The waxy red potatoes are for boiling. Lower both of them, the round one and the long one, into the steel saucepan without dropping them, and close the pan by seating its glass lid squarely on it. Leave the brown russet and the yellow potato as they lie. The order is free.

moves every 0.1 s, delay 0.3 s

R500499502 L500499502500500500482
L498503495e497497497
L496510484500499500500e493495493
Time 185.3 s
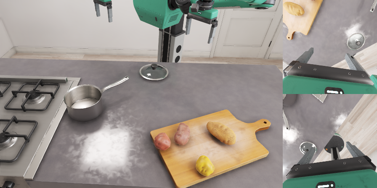C540 R447606544500600501433500575110e397560622 L563600468500600499433501574110e643567511

L493518474499497500500e489505485
L490525466499495501500
L489528463499494501500
L490529463499494501500
L490528463498493501500
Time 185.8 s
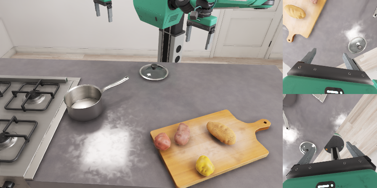C540 R447606544500600501433500575110e398560622 L561606459500600499431501572092e640567508

L490529463498493501500
L490529463498493501500e472556477
L489529463498493501500e471548482
L488528463498493501500e467543483
L489529463498493501500
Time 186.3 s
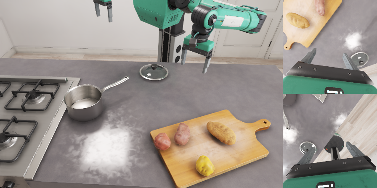C540 R447606544500600501433500575110e398560622 L556621439499600498423500564092e630590494

L489528462498493501500
L489527462498493500500
L489527462497494500500
L488526462497494501500
L489525462498493501500
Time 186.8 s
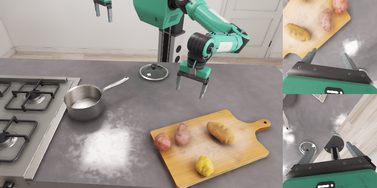C540 R447606544500600501433500575110e397560622 L550640416497600496414499552092e613610485

L489524462498493501500
L490519467497495500500
L492513475
L496506486
hold
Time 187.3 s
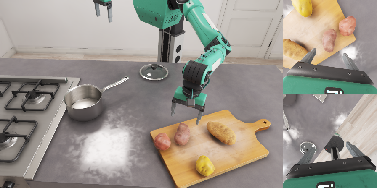C540 R447606544500600501433499575110e398560622 L544656394496600494409499541092e592618479

hold
L500497501
hold
hold
hold
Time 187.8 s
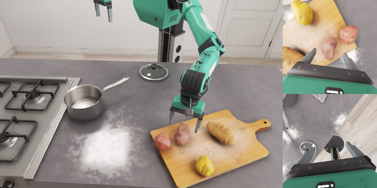C540 R447606544500600501433500575110e398560622 L542659389497600492408500540092e584618477

L500497502
L500496503
hold
L501498503500499500500
L501498502
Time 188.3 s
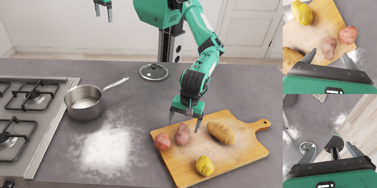C540 R447606544500600501433500575110e398560622 L542659389497600492408500540092e583618477

hold
L500499502
L501506502
L502514502500499500500
L501522501
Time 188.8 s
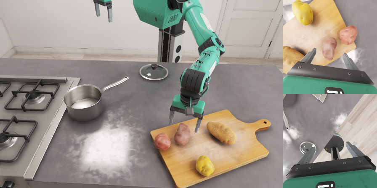C540 R447606544500600501433500575110e398560622 L542658389497600492408500539092e584618477

L500527500
L499524500
L500517500500500500460
L500509501500500500460
L499503502499500500460
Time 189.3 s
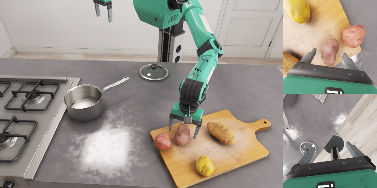C540 R447606544500600501433500575110e398560622 L543669388497600492408500538092e583621478

L500499502499500500460
L500499502500500501490
L500499502500500501490
L500499502500500500490
hold
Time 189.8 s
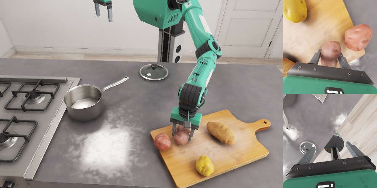C540 R447606544500600501433500575110e398560622 L542673388497600492408500539057e582623478

hold
L499484502
L497468503
L490455507500499500500
L481451512
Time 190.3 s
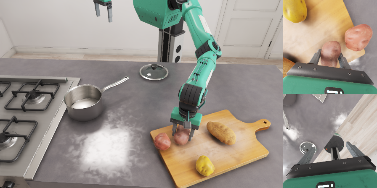C540 R447606544500600501433500575110e398560622 L542673388497600492408500539057e581623478

L471455516500499500500e489487495
L463463519500498500500
L458471521
L454478522500499500500
L453484523500498500500
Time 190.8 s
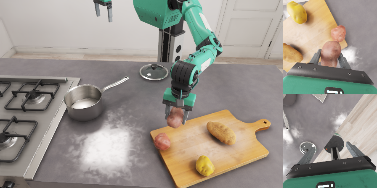C540 R447606544500600501433500575110e397560622 L532650393497600492407500537057e580617476

L452487524
L451490525500499501500
L450493525500498500500
L450496525500498500500
L451498525
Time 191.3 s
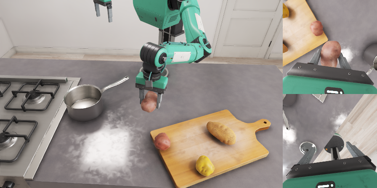C540 R447606544500600501433499575110e398560622 L509642403498600492406500534057e568617475

L451499525500499501500
L451501525500498501500
L451503524500498500500e462496509
L451504524e461494510
L451505524500498500500e459495513
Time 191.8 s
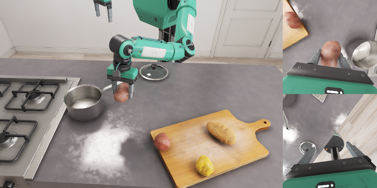C540 R447606544500600501433499575110e398560622 L478641417497600492405500531057e549618477

L452508525e459495515
L453509524499499501500
L457511522499499501500
L466512518500499500500
L477511513
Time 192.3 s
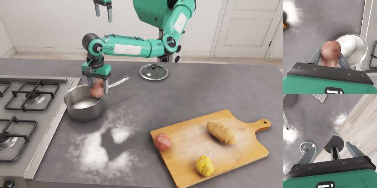C540 R447606544500600501433499575110e398560622 L453644428498600492404500528057e528616483

L490506507
L498501503
hold
L502498502
hold
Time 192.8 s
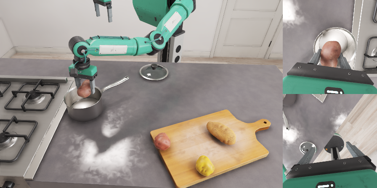C540 R446606544500600501433500575110e398560622 L436651435498600492404500527057e515615490

hold
hold
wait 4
L502512500
L503528499
L503540500
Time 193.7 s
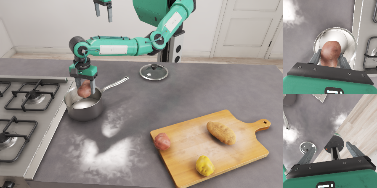C540 R447606544500600501433500575110e398560622 L437651435498600492404500527057e515615490

L501543500
L501537501
L501526502
L501516503
L501511503
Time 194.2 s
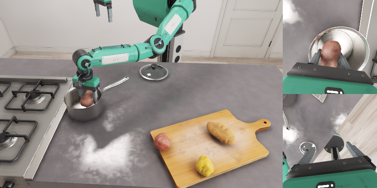C540 R447606544500600501433500575110e398560622 L437668434498600492404500527057e516622492

L501504502
hold
hold
hold
L501499502500499500511
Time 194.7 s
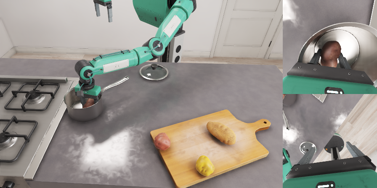C540 R447606544500600501433500575110e398560622 L437678435498600492404500527057e515626493

hold
hold
hold
L501498501
hold
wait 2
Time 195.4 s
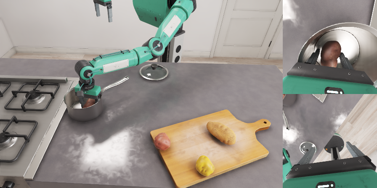C540 R447606544500600501433500575110e398560622 L437678435498600492403500526068e515625494

L501485502
L501469502
L501457502
L503452501500501500500e500478492
L513453495499504500500
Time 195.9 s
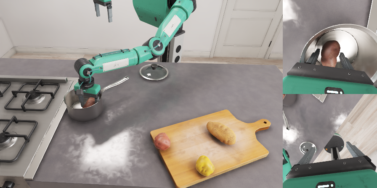C540 R446606544500600501433500575110e398560622 L437674434498600492403500526068e515625493

L525460487499507499539
L534471481498511499500
L541481477498514499500
L544489475498516499500
L544493475497516500500
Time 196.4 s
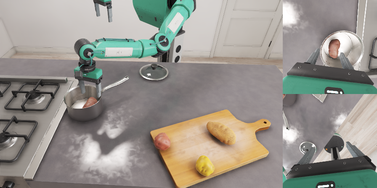C540 R447606544500600501433500575110e398560622 L444650430498600490406501534081e521617487

L544496475497516500500
L544497475497515499500
L544499475497515499500
L543501475497516500500
L544502474497516501500
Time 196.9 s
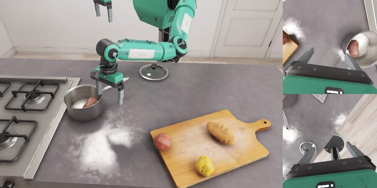C540 R447606544500600501433500575110e398560622 L469646416495599486420504560107e540618479

L544503475497515501500e531496495
L543504475496515500500
L543505475496516500500
L542507475497516501500
L542508475497515501500
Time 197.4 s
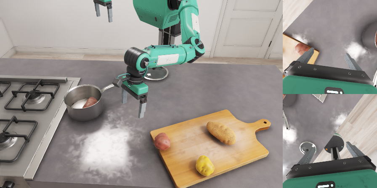C540 R447606544500600501433500575110e398560622 L493648401490598483442508581107e560617476

L540509475497515501500
L538511477497513501500
L528512483498509501500
L518511488
L508505495499501500500
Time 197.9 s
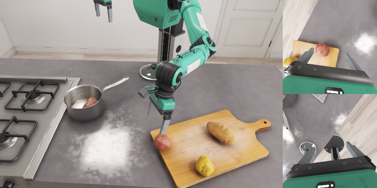C540 R447606544500600501433500575110e398560622 L516653386483597482468512594107e573616475

L502500500
hold
hold
hold
hold
hold
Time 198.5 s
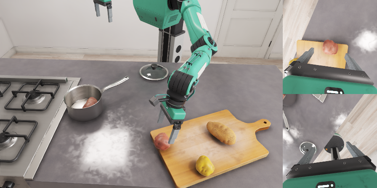C540 R447606544500600501433500575110e398560622 L523657381482597482474513596107e574615475

L499498502
hold
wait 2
L500507501
L499517500
L497524498
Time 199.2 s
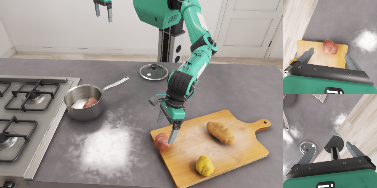C540 R447606544500600501433500575110e398560622 L523657381482597482474513596107e574615475

L495526497
L495522498
L497515499500500500460
L498507500500500500460
L499502502499500500460
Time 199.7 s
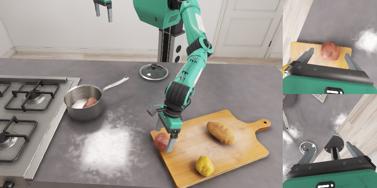C540 R447606544500600501433500575110e398560622 L521669379482597482474513596107e569618475

L500500502499500500460
L501499502500500500490
L501499502500500500490
L500499502500500500490
hold
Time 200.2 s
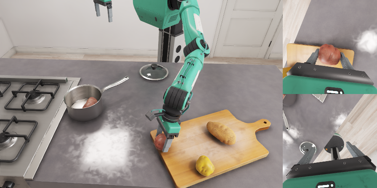C540 R447606544500600501433500575110e398560622 L520672379482597482474513596069e566618476

hold
L495487506
L487476511500501500500
L474472519500503500500
L462473526500505500500e495498501
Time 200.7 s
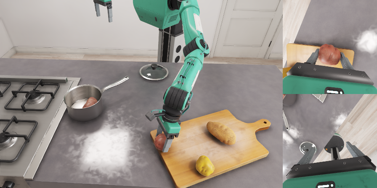C540 R447606544500600501433500575110e398560622 L520672378482597482474513596069e565618476

L456477529500506500500e490497500
L454480530500507501500
L455484530500508500500
L455485529500508500500
L454486529500508500500
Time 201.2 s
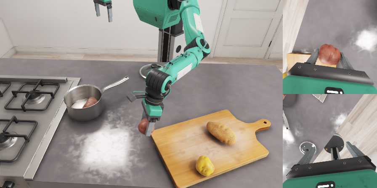C540 R447606544500600501433500575110e397560622 L502659390481597483481513597069e566618475

L454487530500508500500
L454488531500508501500
L454489530500507501500
L454490530500507500500
L454491530500508500500
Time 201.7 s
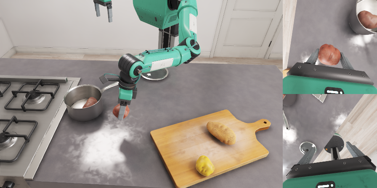C540 R447606544500600501433499575110e398560622 L478653403479597486495513599069e555619476

L453493531500508500500
L453494531500507500500
L454496530500507500500
L455496530500508501500
L455499530500508501500
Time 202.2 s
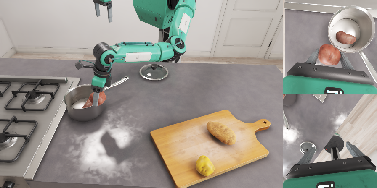C540 R447606544500600501433499575110e398560622 L452649419477597490510513599069e538617480

L457501528499506500500
L465502524499504500500e467488515
L476502517
L489500509
hold
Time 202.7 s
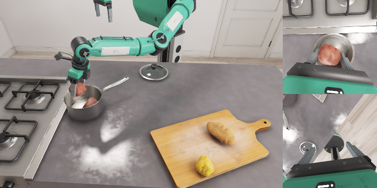C540 R447606544500600501433500575110e398560622 L424650436476597493524513596069e518614487

hold
hold
hold
hold
hold
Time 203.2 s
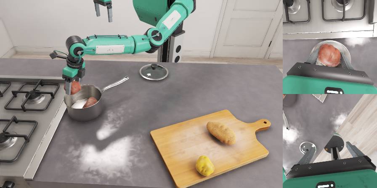C540 R447606544500600501433500575110e398560622 L420650439475597493524513596069e513612490

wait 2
L501513501
L501528500
L501540500
L501543501
L502537502
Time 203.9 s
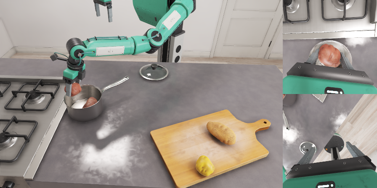C540 R447606544500600501433500575110e398560622 L420655438475597493525513596069e513613490

L502525501
L501517502
L501510503
L501504502
hold
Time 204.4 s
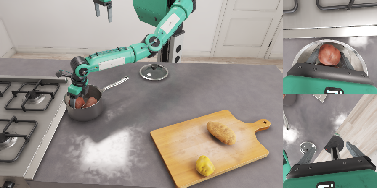C540 R447606544500600501433500575110e398560622 L420675438475597493525513596069e512621494

hold
L502499502500500500511
hold
hold
hold
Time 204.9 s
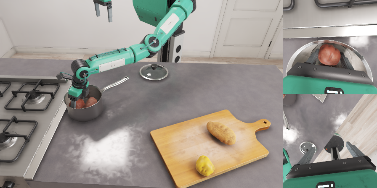C540 R447606544500600501433500575110e398560622 L420677438475597493525513596071e511622495

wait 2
L501483502
L501466502
L503454503
L507450507
L520457517501499499500e522497485
L533468527501498497505e535508483
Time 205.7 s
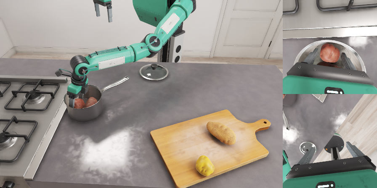C540 R446606544500600501433500575110e398560622 L420670438475597493525513596080e512620493

L541480532501497496500
L543487535501496495500
L544492537501496495500
L544494537502496495500
L544496537502496494500e534505492
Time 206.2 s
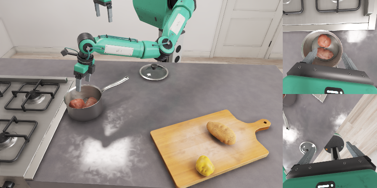C540 R447606544500600501433500575110e398560622 L432650448478597493522512597085e528622485

L544498537502496494500e538492488
L545500537502496494500e541483486
L545501537502495495500e540477487
L544502537502495495500e537475489
L544504537503496495500e533480493
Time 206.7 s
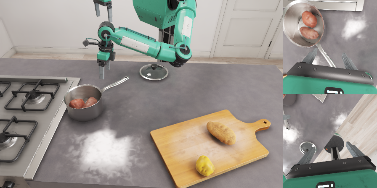C540 R447606544500600501433500575110e398560622 L456647468488599492515509598085e549626480

L544505537503496494500e530491497
L544506538503495494500
L544507537502495495500e528494501
L544507536502496495500e529488500
L544508537503496495500e527492502
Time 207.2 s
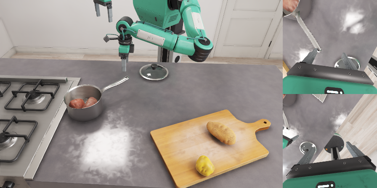C540 R447606544500600501433500575110e398560622 L480649487497600494507506600085e571616475

L543511537503495495500
L542513536503495495500
L540513534502496495500
L532511528502498497500
L522509520
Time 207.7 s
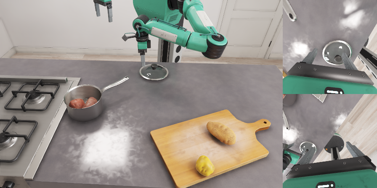C540 R447606544500600501433500575110e398560622 L504654507506600498499502600085e587612476

L511505511
L503501504
hold
hold
hold
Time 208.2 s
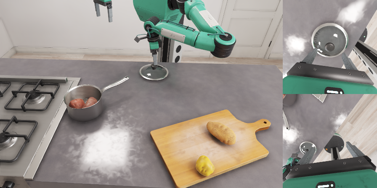C540 R447606544500600501433500575110e398560622 L519659519510599501495500600085e597613479

hold
hold
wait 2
L498512501
L496525500
L498528500
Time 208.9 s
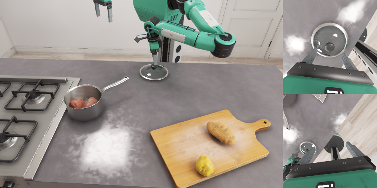C540 R447606544500600501433500575110e398560622 L519659519510599501495500600085e597613479

L500523501500499500460
L501514501499499500460
L501505502499500500460
L501501502500500500460
L500500502500500500490
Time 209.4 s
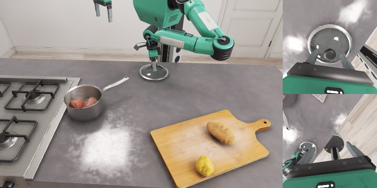C540 R447606544500600501433500575110e398560622 L518672519511599501494500600062e597617480

L500500501500500500490
L500500501500500500490
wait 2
L499485500500501500500
L496469497500502500500
L488459490500505500500
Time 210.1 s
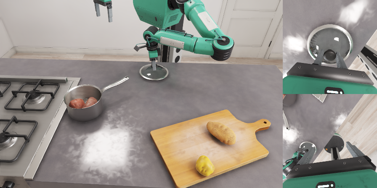C540 R447606544500600501433500575110e398560622 L518672519511599500494500600040e597618480

L480456483500510500500
L472460477500514500500e474488490
L467467472499515500500e471482489
L464474469499516501500e470480491
L463478467500516501500e472478492
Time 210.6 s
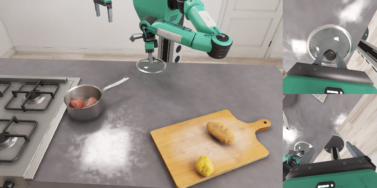C540 R447606544500600501433499575110e398560622 L513657514511599500503500600040e592613478

L462482466500516501500e470481494
L461485466499516501500e469479495
L461488465499516501500e468484497
L460491465499516501500e466493499
L460494465499516501500e465496500
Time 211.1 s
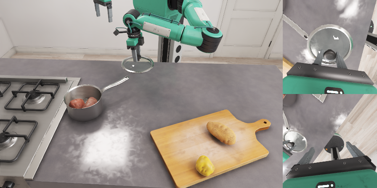C540 R447606544500600501433499575110e398560622 L494643496510599498533499594040e577603473

L459496464499516501500e465495501
L459496464499516501500
L460497465499516500500
L460500465499516500500
L459501465499516501500
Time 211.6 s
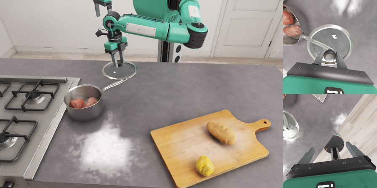C540 R447606544500600501433500575110e398560622 L469639473508599494563499578040e559597472

L459502465499516501500
L460504465499516501500e451493515
L460505465499515501500
L462505467498513501500
L469506474498509501500
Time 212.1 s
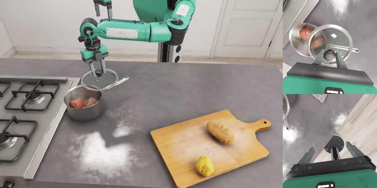C540 R447606544500600501433499575110e398560622 L449639454507599492582499557040e537595476

L478505482
L490502491499501500500
hold
hold
L503500502
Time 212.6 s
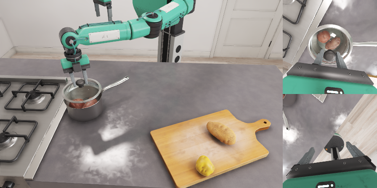C540 R446606544500600501433500575110e398560622 L430643437504599491592500539040e511592488

hold
hold
L502498504
L503498504
hold
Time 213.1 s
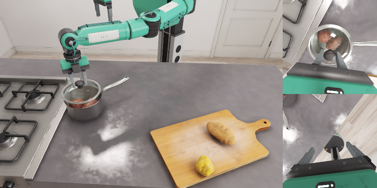C540 R447606544500600501433500575110e398560622 L430643437504599490592500539040e509592490

hold
hold
hold
L501505502
L502512502
L502511502
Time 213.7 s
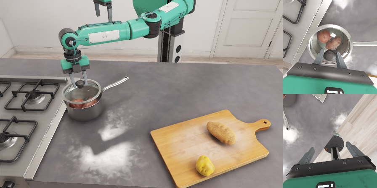C540 R446606544500600501433500575110e398560622 L431643437505599490592500539040e510592489

L502507501
L501506502
L501505503
hold
L502499502
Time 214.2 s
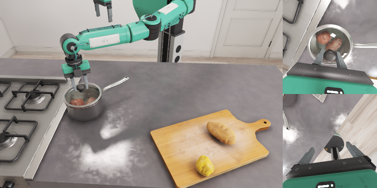C540 R447606544500600501433500575110e398560622 L431649437505599490592500539040e510595489

hold
hold
L501500502500500501530
hold
hold
hold
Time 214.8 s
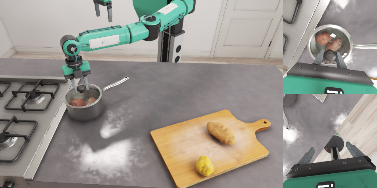C540 R447606544500600501433500575110e398560622 L431650437505599491592499539040e509596490

L502491502
L502477504
L505464508
L509456513
L516455518
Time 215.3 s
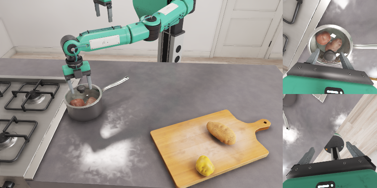C540 R447606544500600501433500575110e398560622 L431650437504599491592499539070e510596489

L522460524
L524470524
L521482521e523495490
L514491515
L506496508
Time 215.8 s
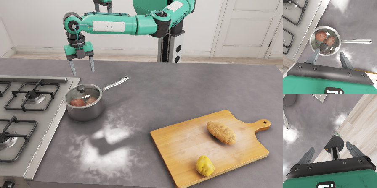C540 R447606544500600501433500575110e398560622 L436630443504599490592500539070e522588482

hold
hold
hold
hold
hold
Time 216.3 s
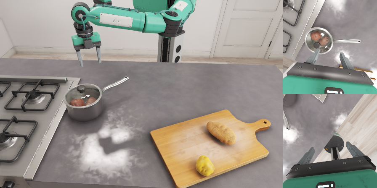C540 R447606544500600501433500575110e398560622 L443623451504599490592500539070e530587479

L500498501
hold
hold
hold
hold
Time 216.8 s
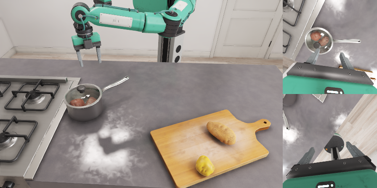C540 R447606544500600501433500575110e398560622 L443623451504599491592500539070e529587479

hold
hold
hold
hold
hold
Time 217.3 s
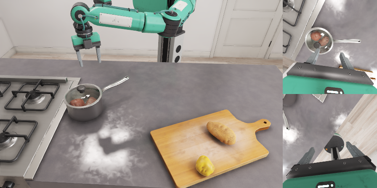C540 R447606544500600501433500575110e398560622 L443623450504599491592500539070e529587479

hold
hold
hold
hold
hold
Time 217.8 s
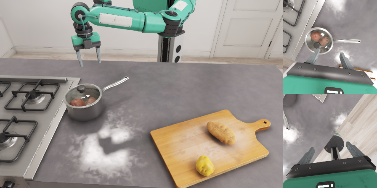C540 R447606544500600501433500575110e398560622 L443623450504599491592500539070e529587479

done
